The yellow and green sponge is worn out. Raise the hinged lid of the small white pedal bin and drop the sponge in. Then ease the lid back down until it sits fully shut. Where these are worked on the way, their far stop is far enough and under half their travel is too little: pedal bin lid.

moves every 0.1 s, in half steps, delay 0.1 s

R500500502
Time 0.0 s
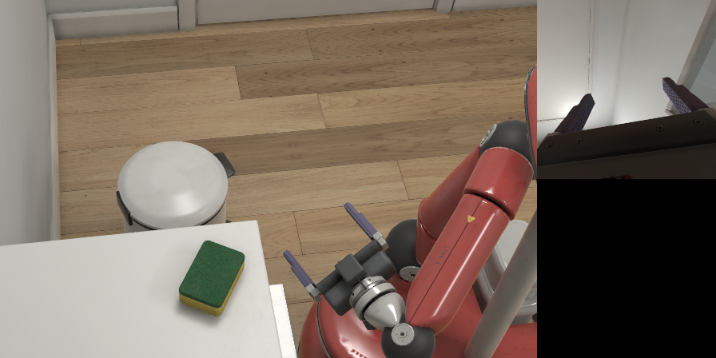C553 R538794450448507585423540450110e613768472

R505508514496504502500
R512518533488508505500e522504507
R517534557479514511500e531506516
R516552579473520515491e539508520
R507562591469524516500
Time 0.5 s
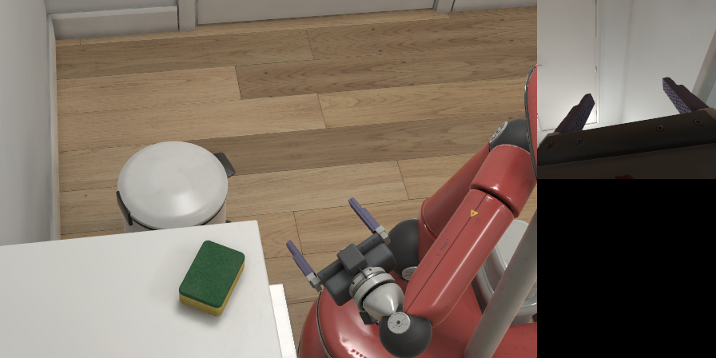C553 R541800458454513588418531452103e617769473

R497566594465526518491e529508514
R487568591465526518500e517506511
R479568591465524516491e512504505
R475566589465524516500
R473566589465526518491
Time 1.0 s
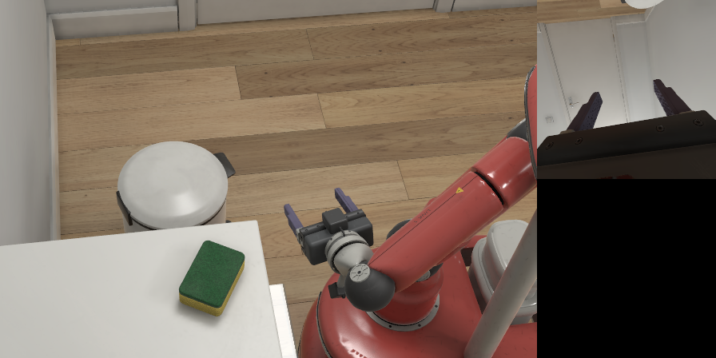C553 R538817481470533589406504467083e624771476

R471568587465526518500
R471568585465524518492
R469568584465524518500
R469566584465524518491
R467566582465524518500
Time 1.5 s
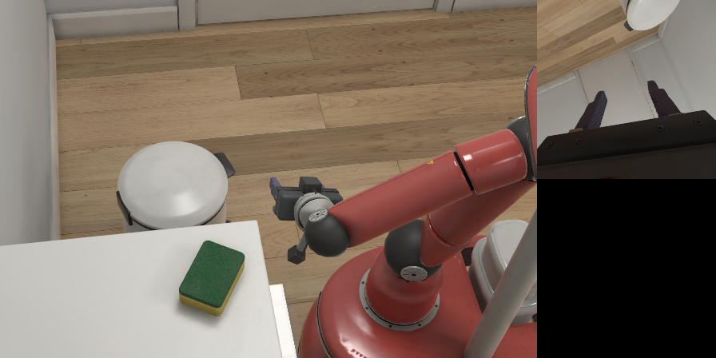C553 R532834503482556581402482491060e621770475

R467568582467524518491
R465568582467524518500
R463566582465524518491
R463564582465524518500
R461566582467524518491
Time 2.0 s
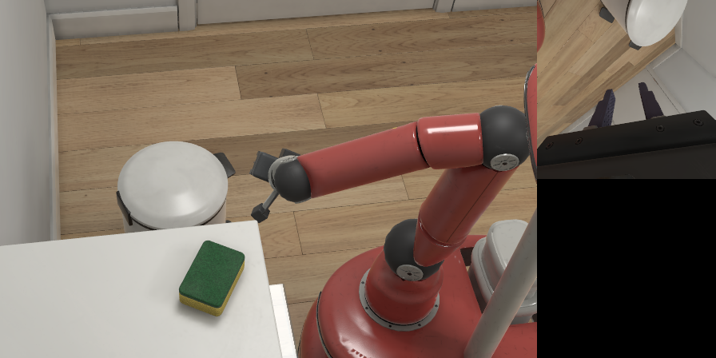C553 R523851524488576564408468521039e609767477

R461566582467524518500
R461566580467524520500
R461566580467524520500
R459564580467524518500
R459564580467524518500
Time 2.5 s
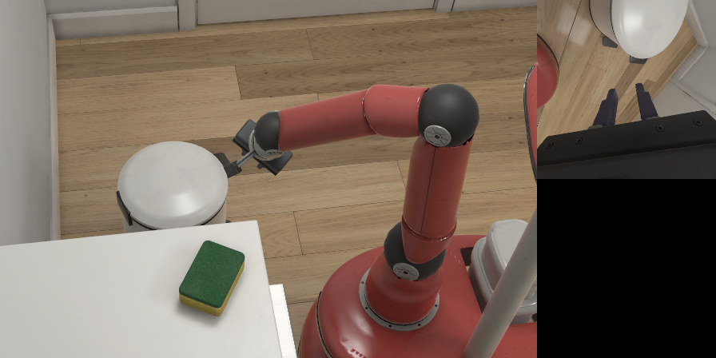C553 R514869544486590542422464551030e588765486

R459564580467524520500
R462566578467524520500
R460566578467524520500e436536603
R460566574467524520500
R462566572467524520500
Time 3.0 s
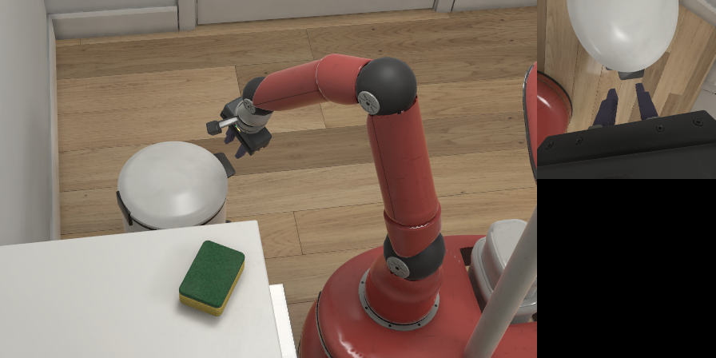C553 R504886564477596518442472576030e567771506

R467560558471522516500
R474550543477518513500
R485532523485510509500
hold
R498500500
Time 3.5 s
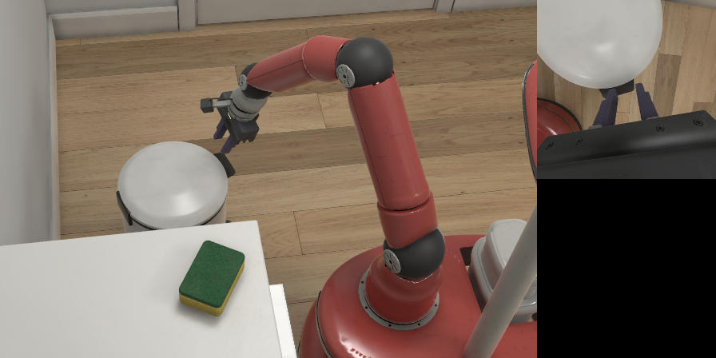C553 R498899576468595503457483589030e561783529

hold
hold
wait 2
R502496498
hold
hold
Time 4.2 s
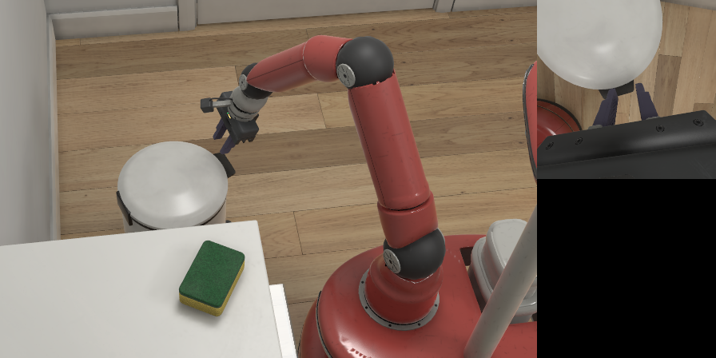C553 R497899576468595503457483588030e561783530

hold
R514514503
R524532505
R534554508
R532568508500502502500
R528578506
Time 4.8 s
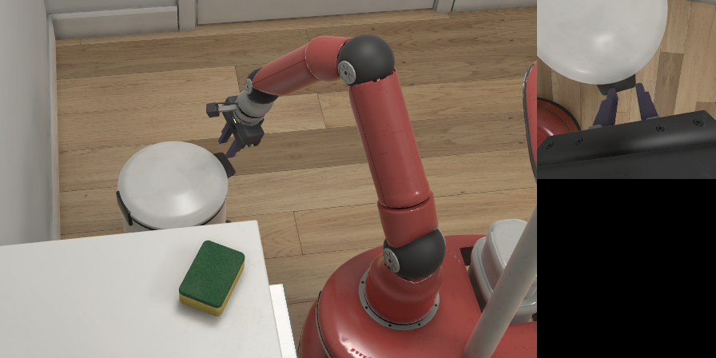C553 R501905577468595503457483588030e562785533

R518578503
R500498500
hold
hold
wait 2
R502500500
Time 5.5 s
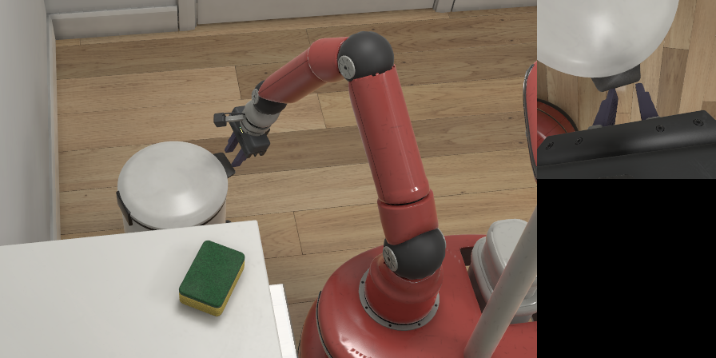C553 R504912578467594503458483589030e563789539

R508498504
R516502507
R518524507
R510546503
R498558496
R490556491
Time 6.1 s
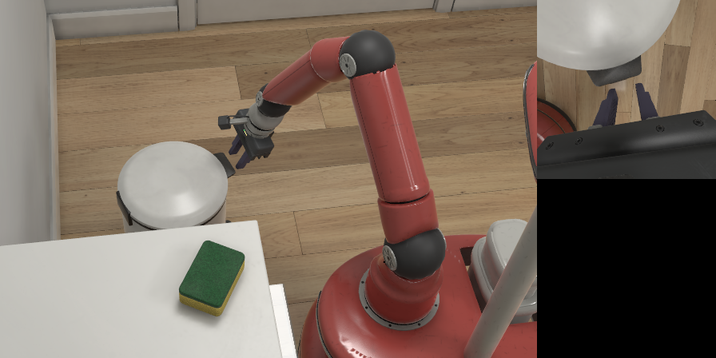C553 R507919579467594503458483589030e563793544

R483540487
R481522487
R486508491
hold
R500498500
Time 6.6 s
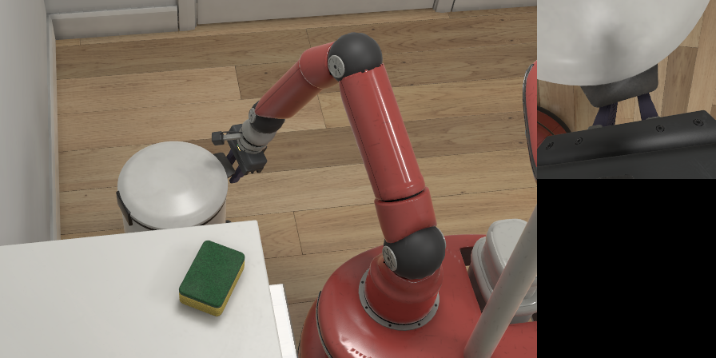C553 R503927576467594503458482589030e559797547

hold
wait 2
R500482500
R500466500
R500454500
R502450498
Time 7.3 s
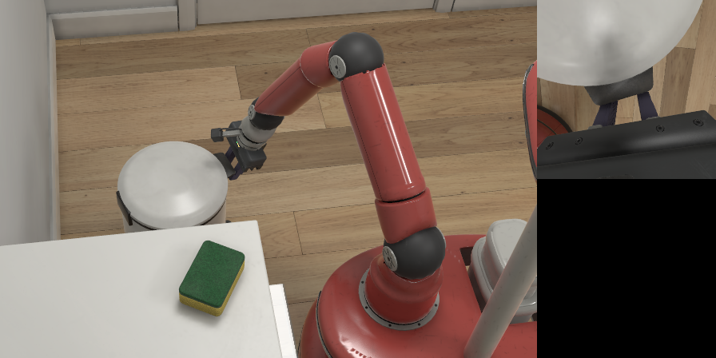C553 R503922577467594503458482589030e560795545

R498438498
R494426496
R488414491
R485404489
R477400485
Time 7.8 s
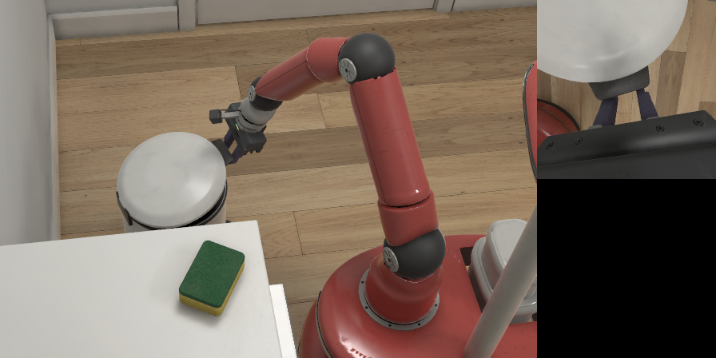C553 R502905576467594503458482589030e563786535

R471400482
R463404478
R457408476
R450412471
R444416469
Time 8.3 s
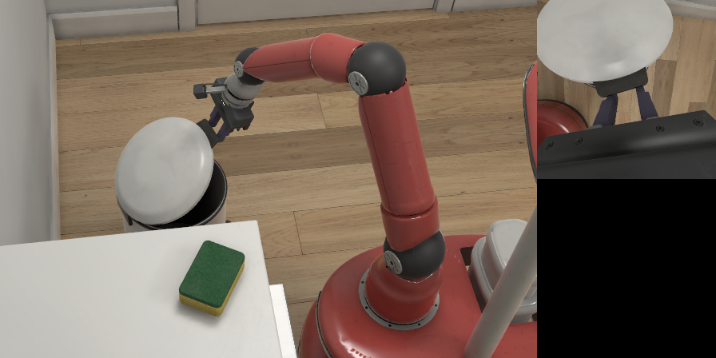C553 R491878570467594503458482589030e564776518

R438422464
R434428462
R430436460
R426442458
R420448455
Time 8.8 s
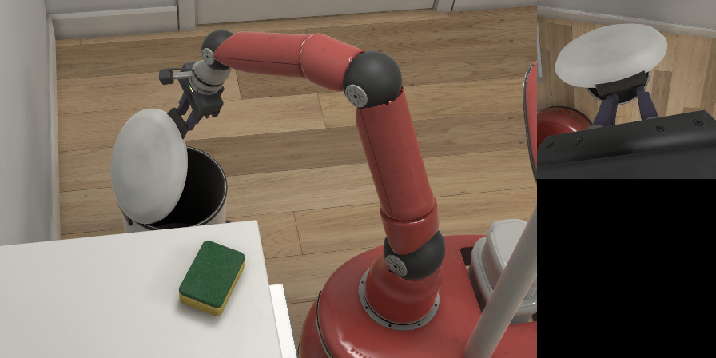C553 R476862561467594503458482589030e562775512

R418456453
R417462451
R417470451
R420478455
R428486460
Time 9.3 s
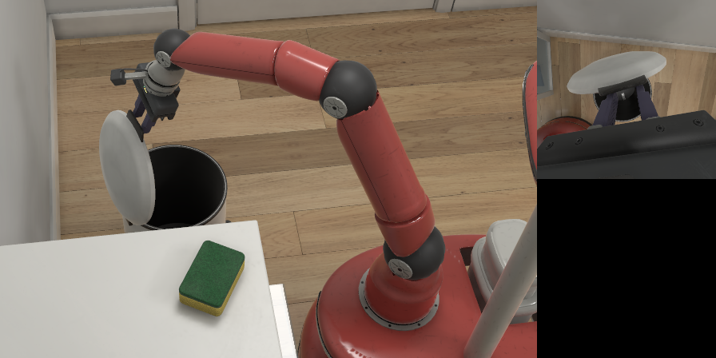C553 R455853550468595503458483589030e552778510

R444492467
R457496474
R477496487
hold
hold
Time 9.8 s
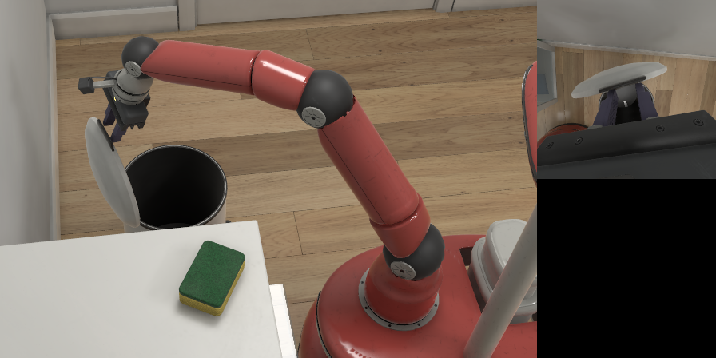C553 R443851543467595503458482589030e542784509

hold
R515482489
R531462478
R543440456500498500500
R546430438498496500500
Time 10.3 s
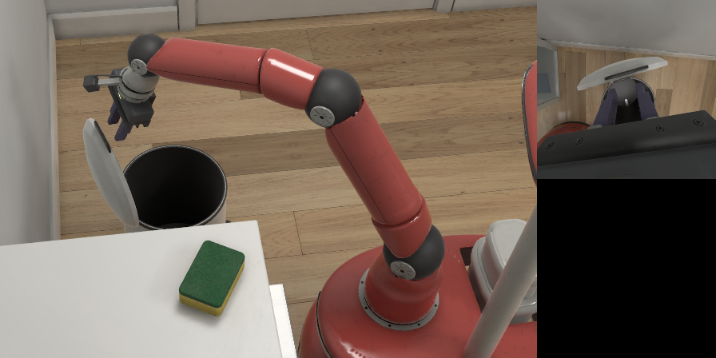C553 R447847541467594503458482589030e546781507

R546422424498492500500
R547422420496488500500
R545424418496486500500
R541426418494486500503
R541426416494486500500
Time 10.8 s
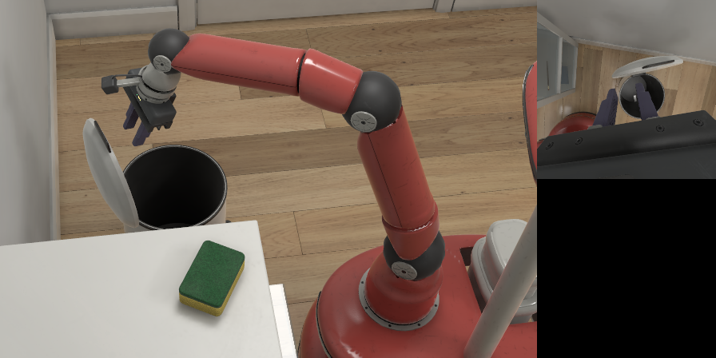C553 R458827521467594498450484585030e560772498

R541426418494486500507
R541426416496484500500
R539428416496484500508
R539426414494486502500
R539426416494486502508
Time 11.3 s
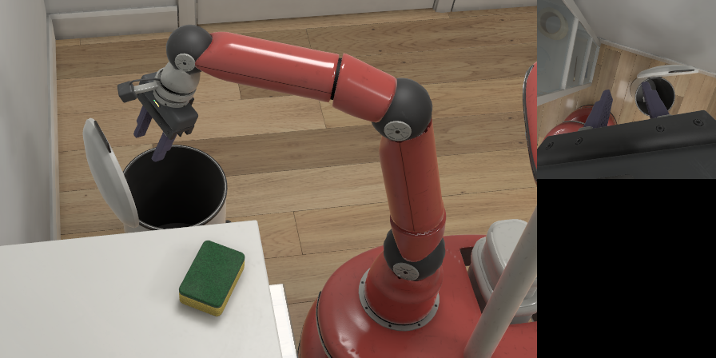C553 R468809499467594490439488578048e571768491

R539426416496486502500
R537428416496486502508
R539428414494486502500
R539428416494486500507
R539428414496486500500
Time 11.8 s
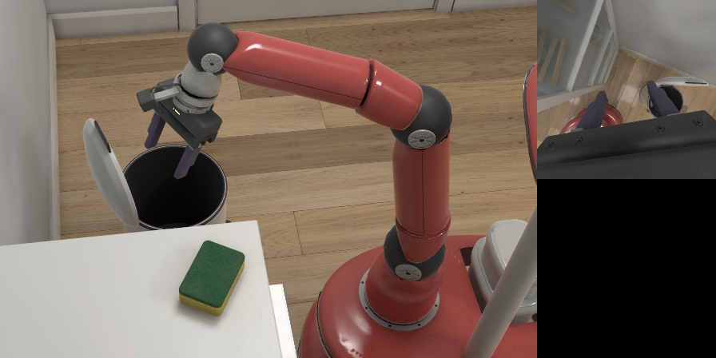C553 R477790477468593482430490571071e578766486

R537430414496486502508
R537432412494486502500
R539434412494486502506
R539442406494484502500
R541450404494484502500
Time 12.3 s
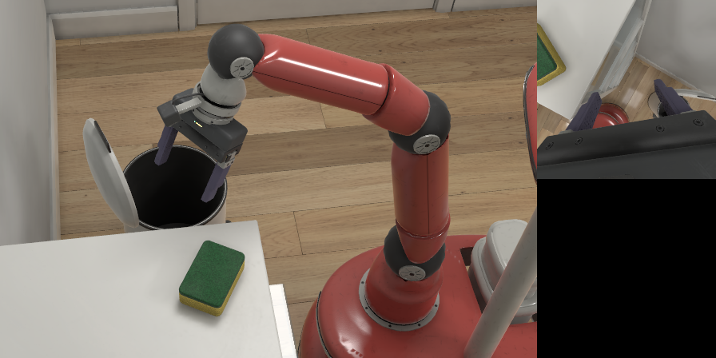C553 R487773454469592474422491562085e577766483

R540456400494486502500
R540458398494486502500
R542462396494486504500
R542466400494486504500
R535472418496488502500
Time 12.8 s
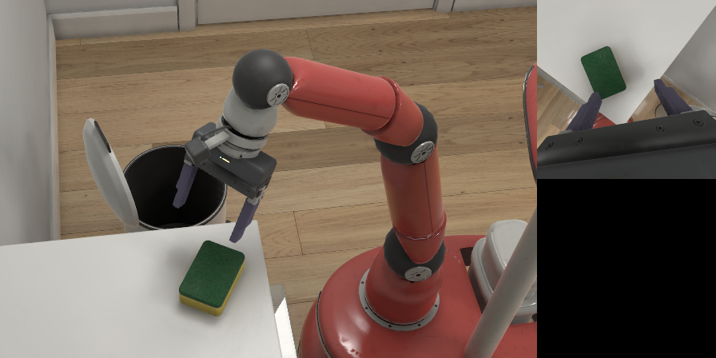C553 R498762425471590466414492551085e570768477

R523482439496492500500
R514490467498496500500
hold
R502498502
hold
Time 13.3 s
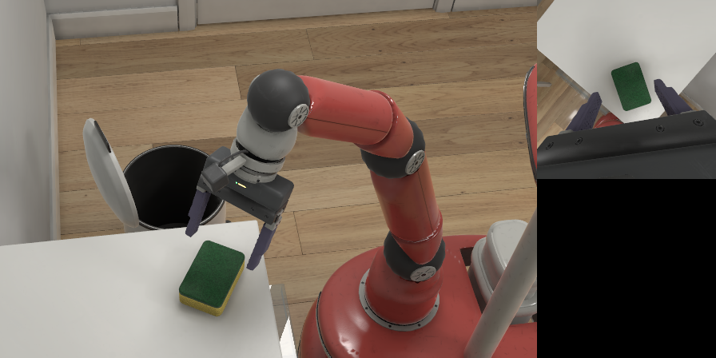C553 R501759416472589464413492548085e566770473

R500502504
R498522506500498500500
R494548508502498500500
R490568503504496500500
R486576497
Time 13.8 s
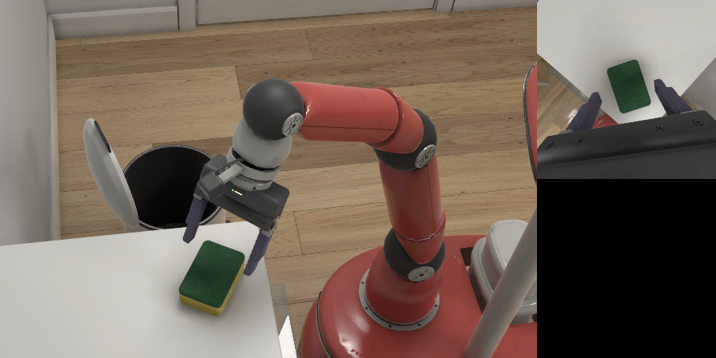C553 R500766417473589464412492547085e571768476

R486564493
R492544494
R498522496
hold
hold
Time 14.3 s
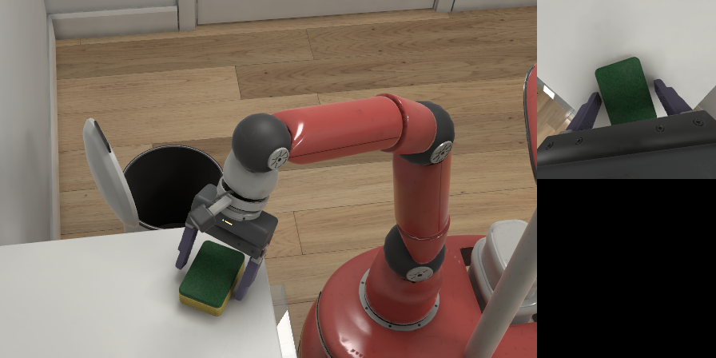C553 R497779415473590465412492546085e578767478

R502496502500500500460
R502498502500500500460
R502498502500500500467
hold
hold
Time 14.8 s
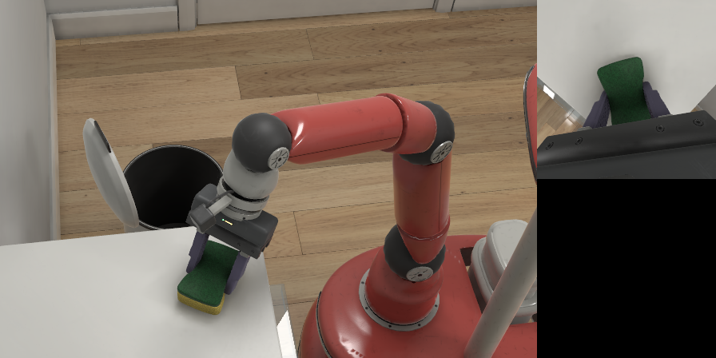C553 R497778415473590465412492546046e578766478

hold
R500498502
R502486502
R502470502
R504452504498500502500
R504442506496500502500
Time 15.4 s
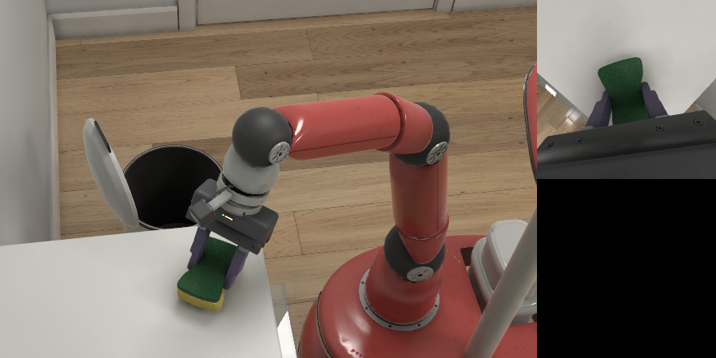C553 R497773416473590465412491546046e574767477

R506446506496500502500
R504460504
R502478502
hold
hold
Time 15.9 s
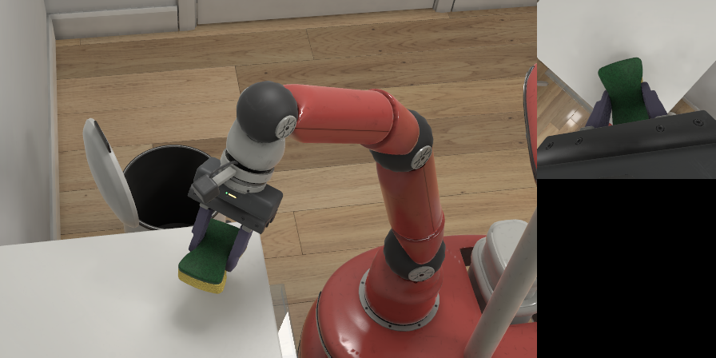C553 R498765416472589463412492546046e569768476

hold
hold
hold
R502498504
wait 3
R499500526
R493500554504498502500
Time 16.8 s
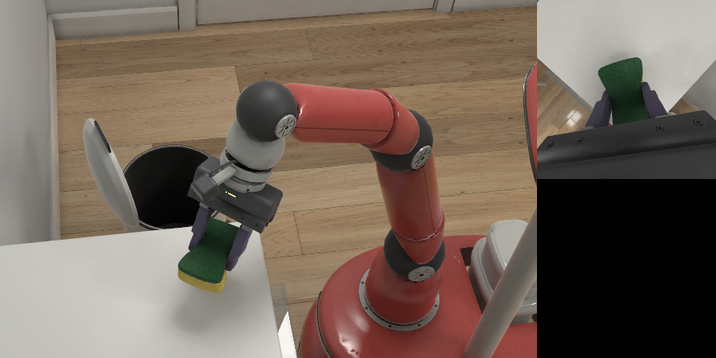C553 R498765416472589463412492546046e569768476

R487500585506498502500
R484504601508498500500
R482508613508500500500
R481512615510500501500
R482524613510500501500
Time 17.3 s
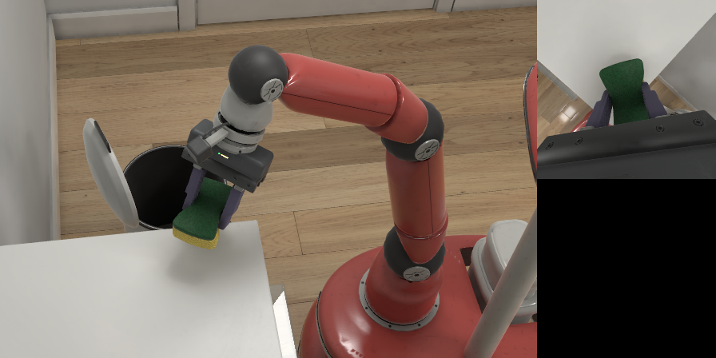C553 R494766437472590467411489544046e575767481

R482536607510498503500
R484552601510498503500
R487564593510500501500
R485576585508500500500
R486584579508500500500
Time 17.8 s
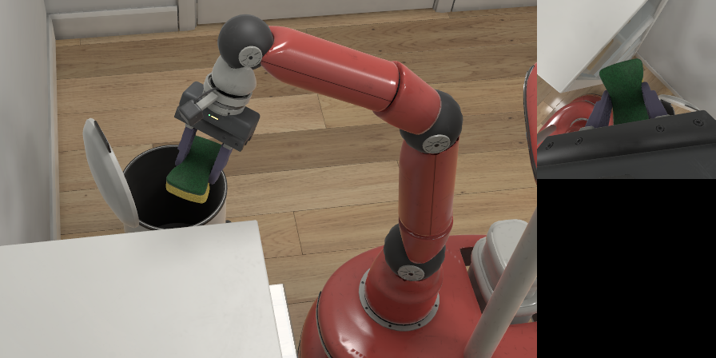C553 R490777463472592475411484542046e582766484

R488586573510500501500
R488588571510500501500
R488590569510498503500
R488592569510500503500
R488592567510500501500
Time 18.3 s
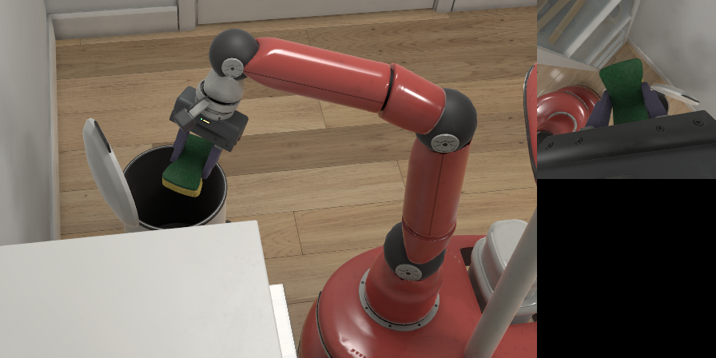C553 R486800482471594481411480540046e587765484

R488592567510500501500
R488592565510498501500
R488590567510498501500
R488590565510500501500
R488592565510500501500
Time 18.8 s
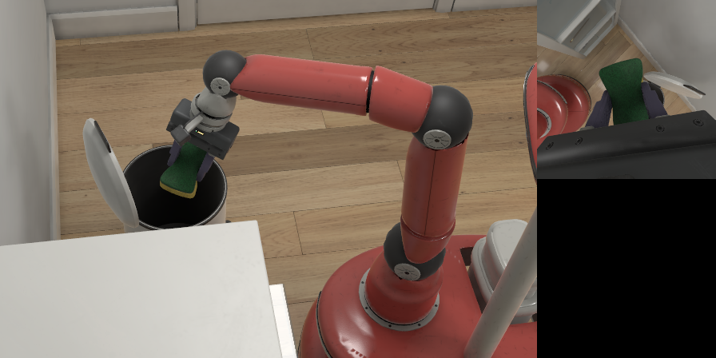C553 R483824499471595489410477537046e585765486

R488592565510500501500
R488592567510500501500
R488592565510500501500
R488592563510498501500
R488592565508498500500
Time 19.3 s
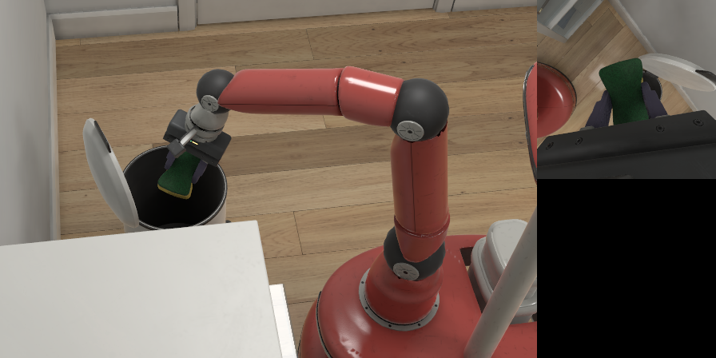C553 R480848516471596497410474535046e576767490

R490592566508500500500
R488592563510500501500e450520541
R488592563510500501500e447524545
R488592563510498503500e443528545
R488594563510498501500
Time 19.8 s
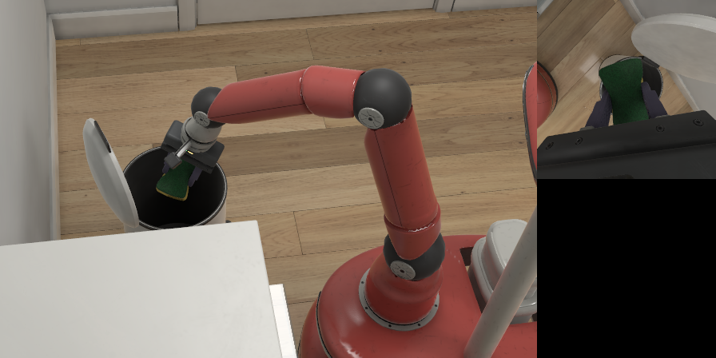C553 R477872532471596504410471532046e562772500

R491594562510500501500
R489592561508500500500
R491594560508500500500
R489594559510498501500
R491592552510498501500
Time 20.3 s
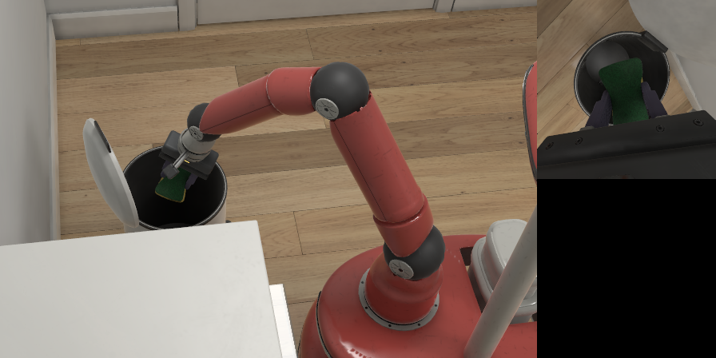C553 R474897548471595511409469529046e547782512

R491586546508500500500
R494572532506500502500
R497556520506500502500
R499530510
R500508502502500500500
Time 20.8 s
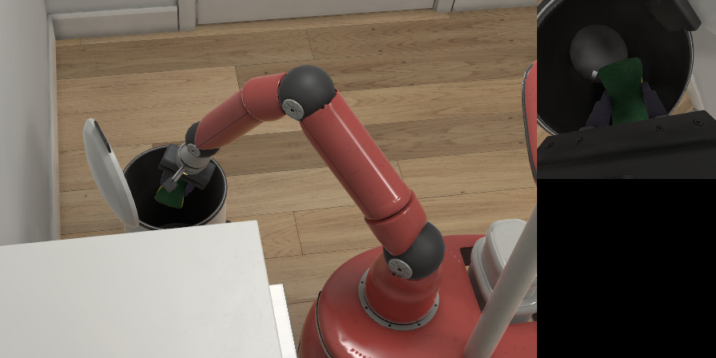C553 R472918559470594517409467526046e536794521

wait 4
R500498498
hold
R500498498
hold
hold
R500496498500500500539
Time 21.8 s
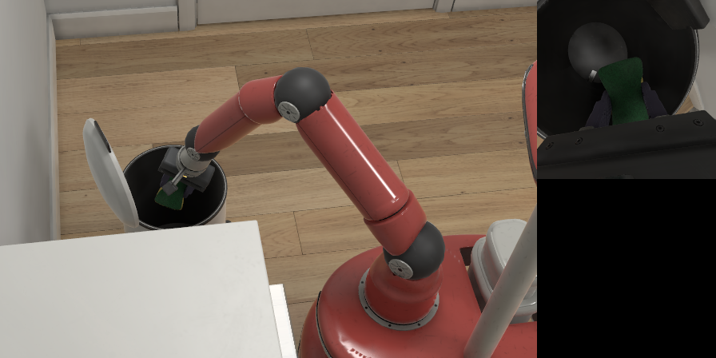C553 R472919559470594517409467526046e535795521

hold
hold
hold
hold
hold
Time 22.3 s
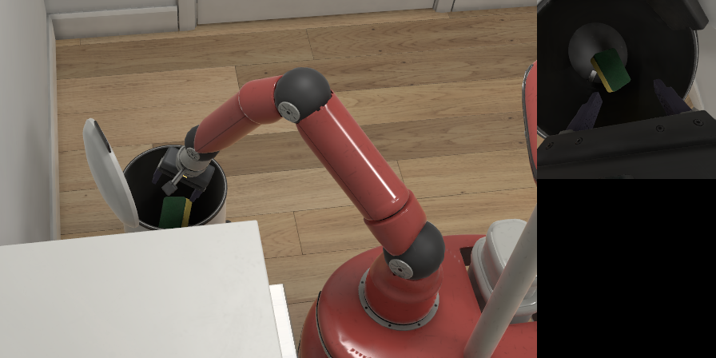C553 R471919559471594517409467526085e535795521

R500488500
R498466498498498500500
R494436496496494502500
R490410493494492502500
R486396491494492502500
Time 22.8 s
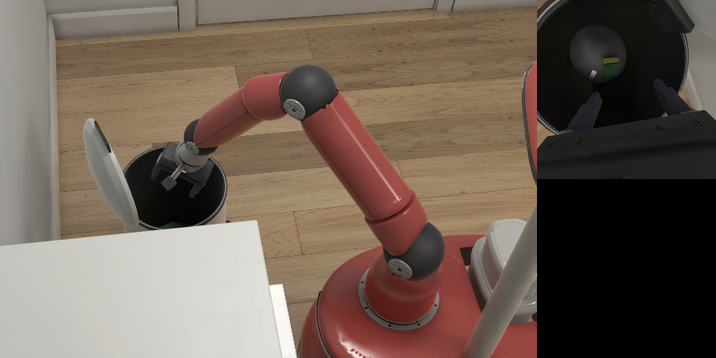C553 R471913558470594515409467525085e538791520

R483390489492492502500e543462482
R481392489492492502490
R479392487492492502500
R477392485492492500490
R475392483490492499500
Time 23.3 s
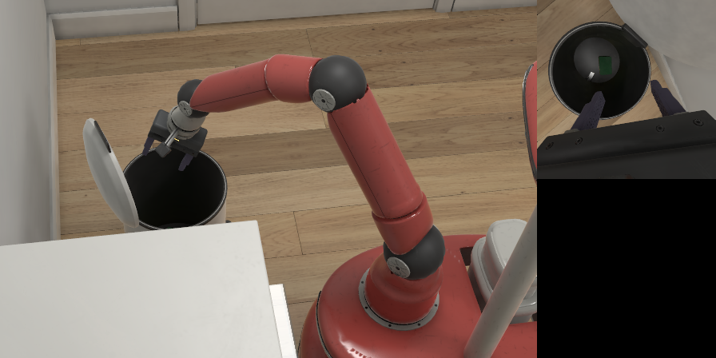C553 R466886556468594507408467520075e549782517

R473394482490490499491
R469396482490490499500
R463398478490492497500
R457400474490492497500
R450408469490492495500
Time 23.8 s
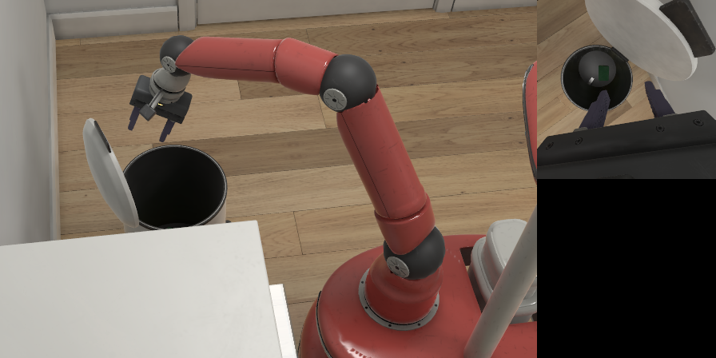C553 R458859551469595497406470516057e552780515

R440418465488492495500
R438436462490492497500
R448454469492494498500
R467472478
R485488489498498500500
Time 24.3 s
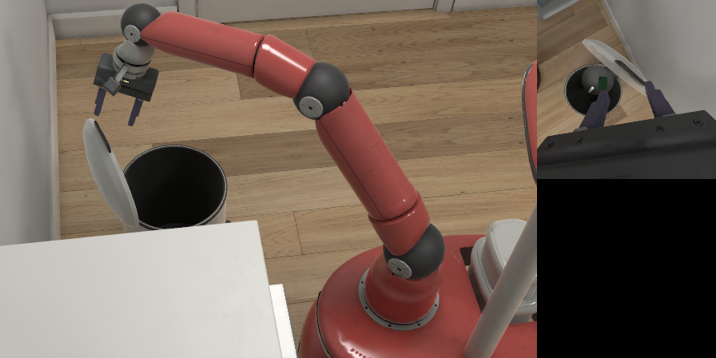C553 R444840543473595487404474512057e540788517

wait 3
R502498500
hold
hold
R502498500
hold
hold
R498514498
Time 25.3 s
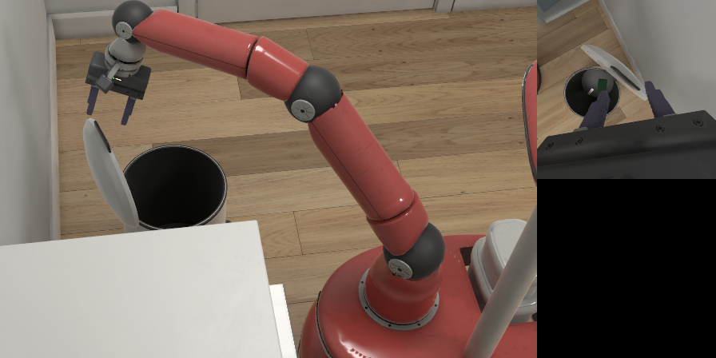C553 R442839542473595486404474511057e538789517

R494530496
R490546491498500500500
R486550491
R486548491
R492536494500502500500
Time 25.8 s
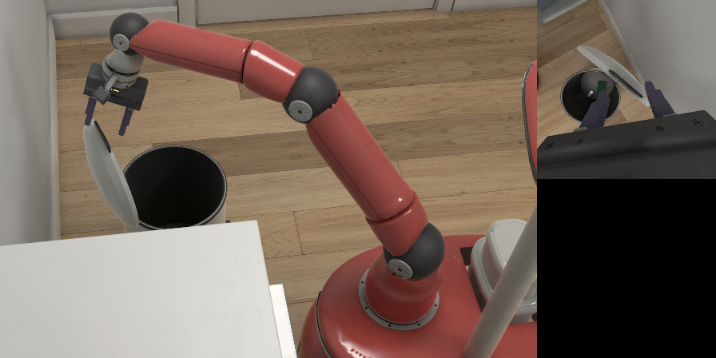C553 R440847541473595485404475512057e537791518

R514516505500506500500
R533500516498512500500
R551492527496514498500
R556494529496516498500
R558500531494518498500
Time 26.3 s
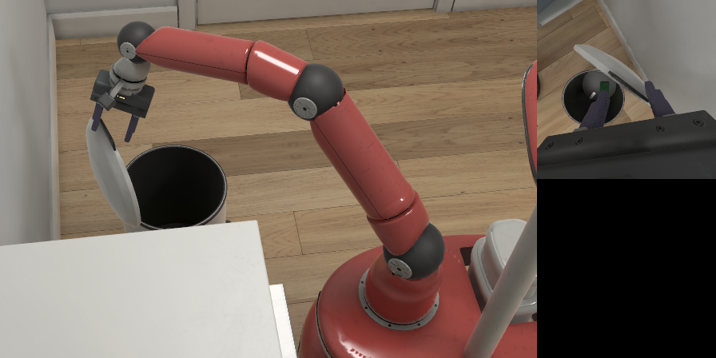C553 R444852543473595485405476518058e540788518

R560506531494518498500
R560514531496516496500
R560516531496516498500
R558520533496514500500
R558524537494512500500
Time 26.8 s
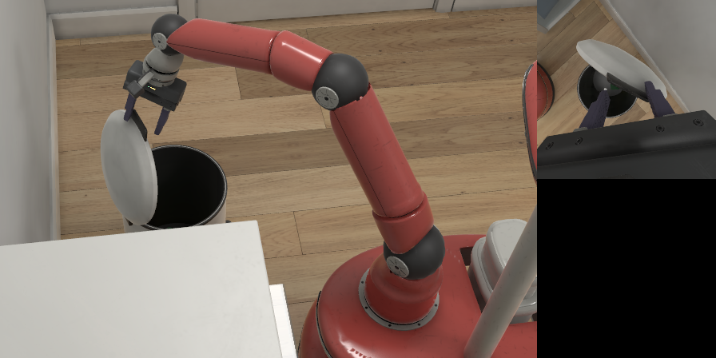C553 R459854551473595485408479533057e550782518

R556530541494512502500
R553536549494514502500
R553542555492522500500
R549546555490532495500
R547550551488536493500
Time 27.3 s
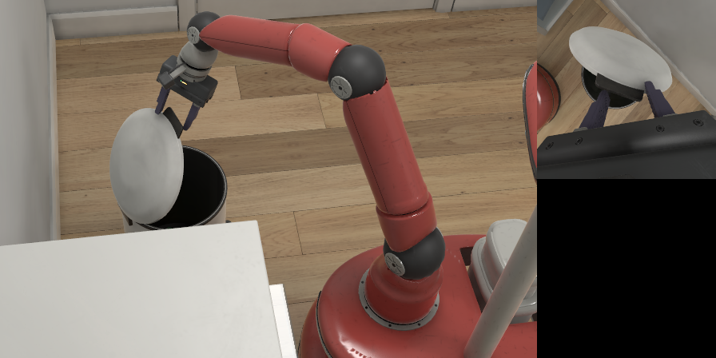C553 R473863563470594484414480547057e557781522

R547554547488538493500
R546560539488538493500
R544566533490540495500
R543570526496540498500
R543570524500540500500
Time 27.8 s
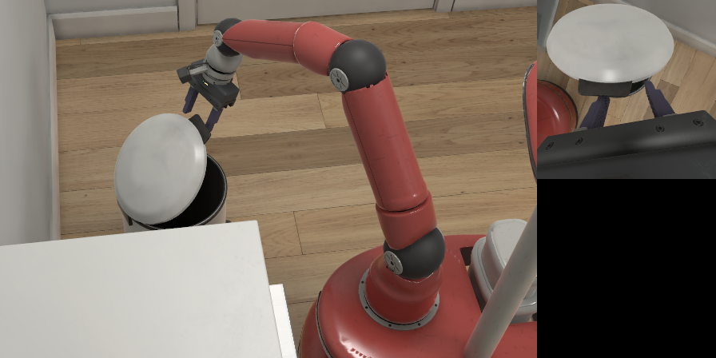C553 R485878575469594484434491575058e558784528

R539574524504536504500
R539580524508530506500
R533582520510518507500
R527582516510508505500
R519574511
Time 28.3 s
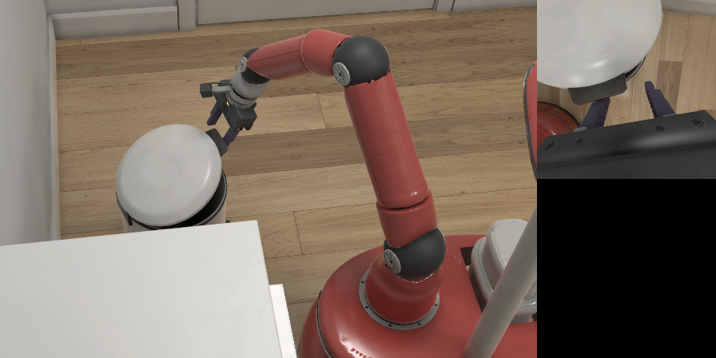C553 R496898581463593497458486590057e560786533

R514560507
R508548502
R506538502
R504530500
R504524500
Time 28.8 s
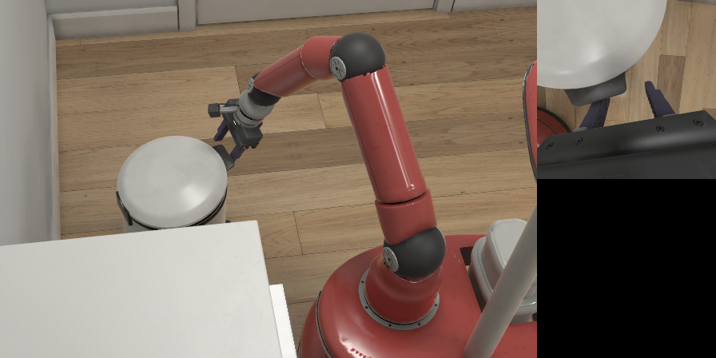C553 R499914583462593499458484590057e560793542

R502520500
R502520500
R500518500
R500518500
R500518498
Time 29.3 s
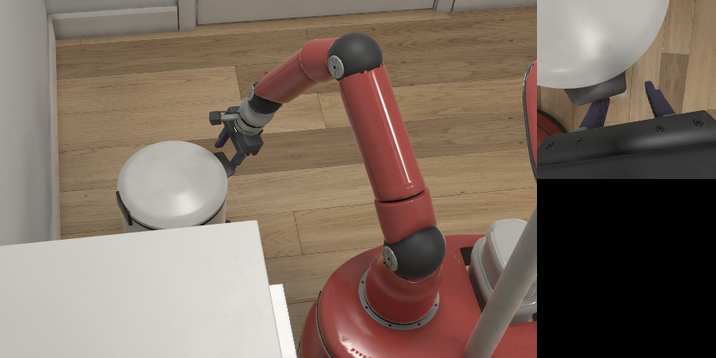C553 R499920583462593499458484589058e559796546

R502518500
R502510500
R502504500
hold
hold
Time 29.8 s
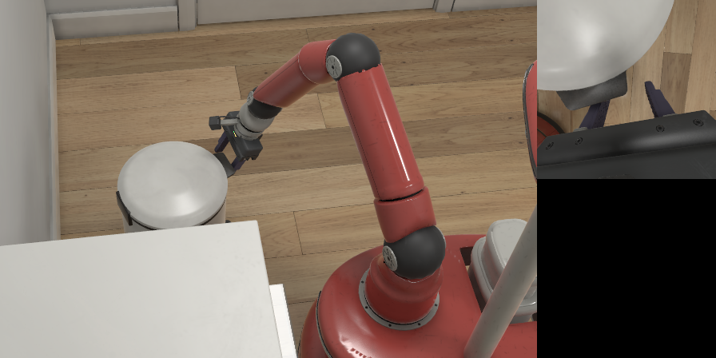C553 R499924583462593499459484590057e559799548

R512480505
R519458511500500502530e513474481
R517424511e516456461
R508402504500500500540
R502386500500500500534
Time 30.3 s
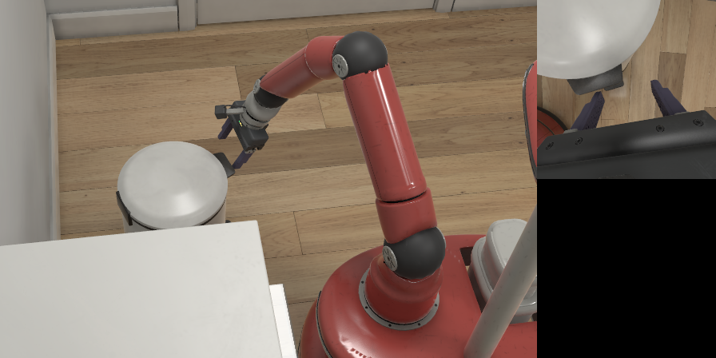C553 R502913585462592499459484590083e561794544

R500390498500500500500
R498406498
R498432498
R498462498
hold
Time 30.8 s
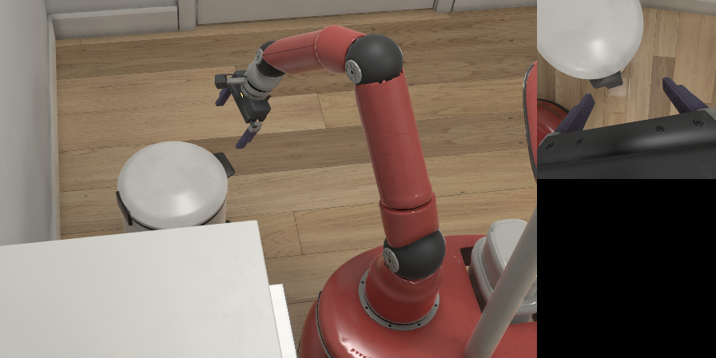C553 R502890585462592499459484590110e565782530

hold
hold
R502498500
hold
hold
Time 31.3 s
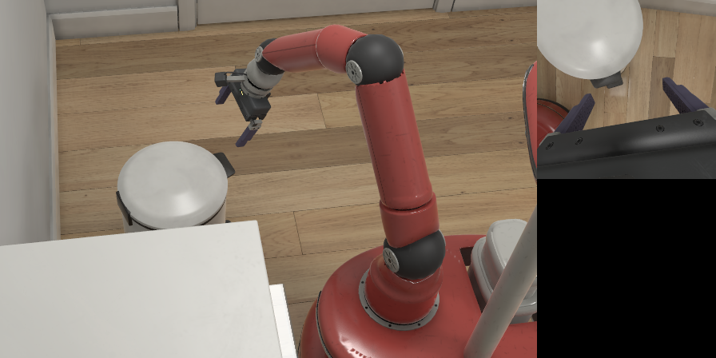C553 R502890585462592499459484590110e565782530

hold
hold
hold
hold
hold
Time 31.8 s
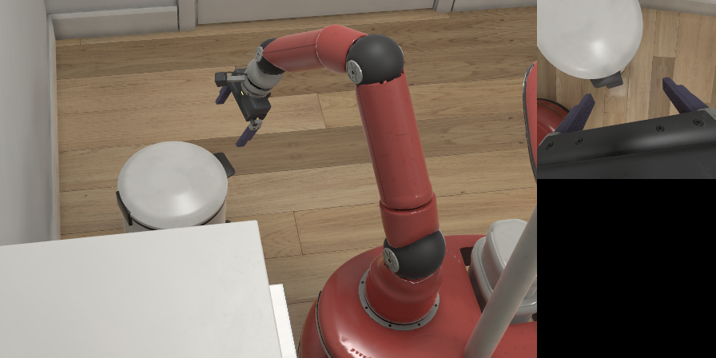C553 R502890585462592499459484590110e565782530

done
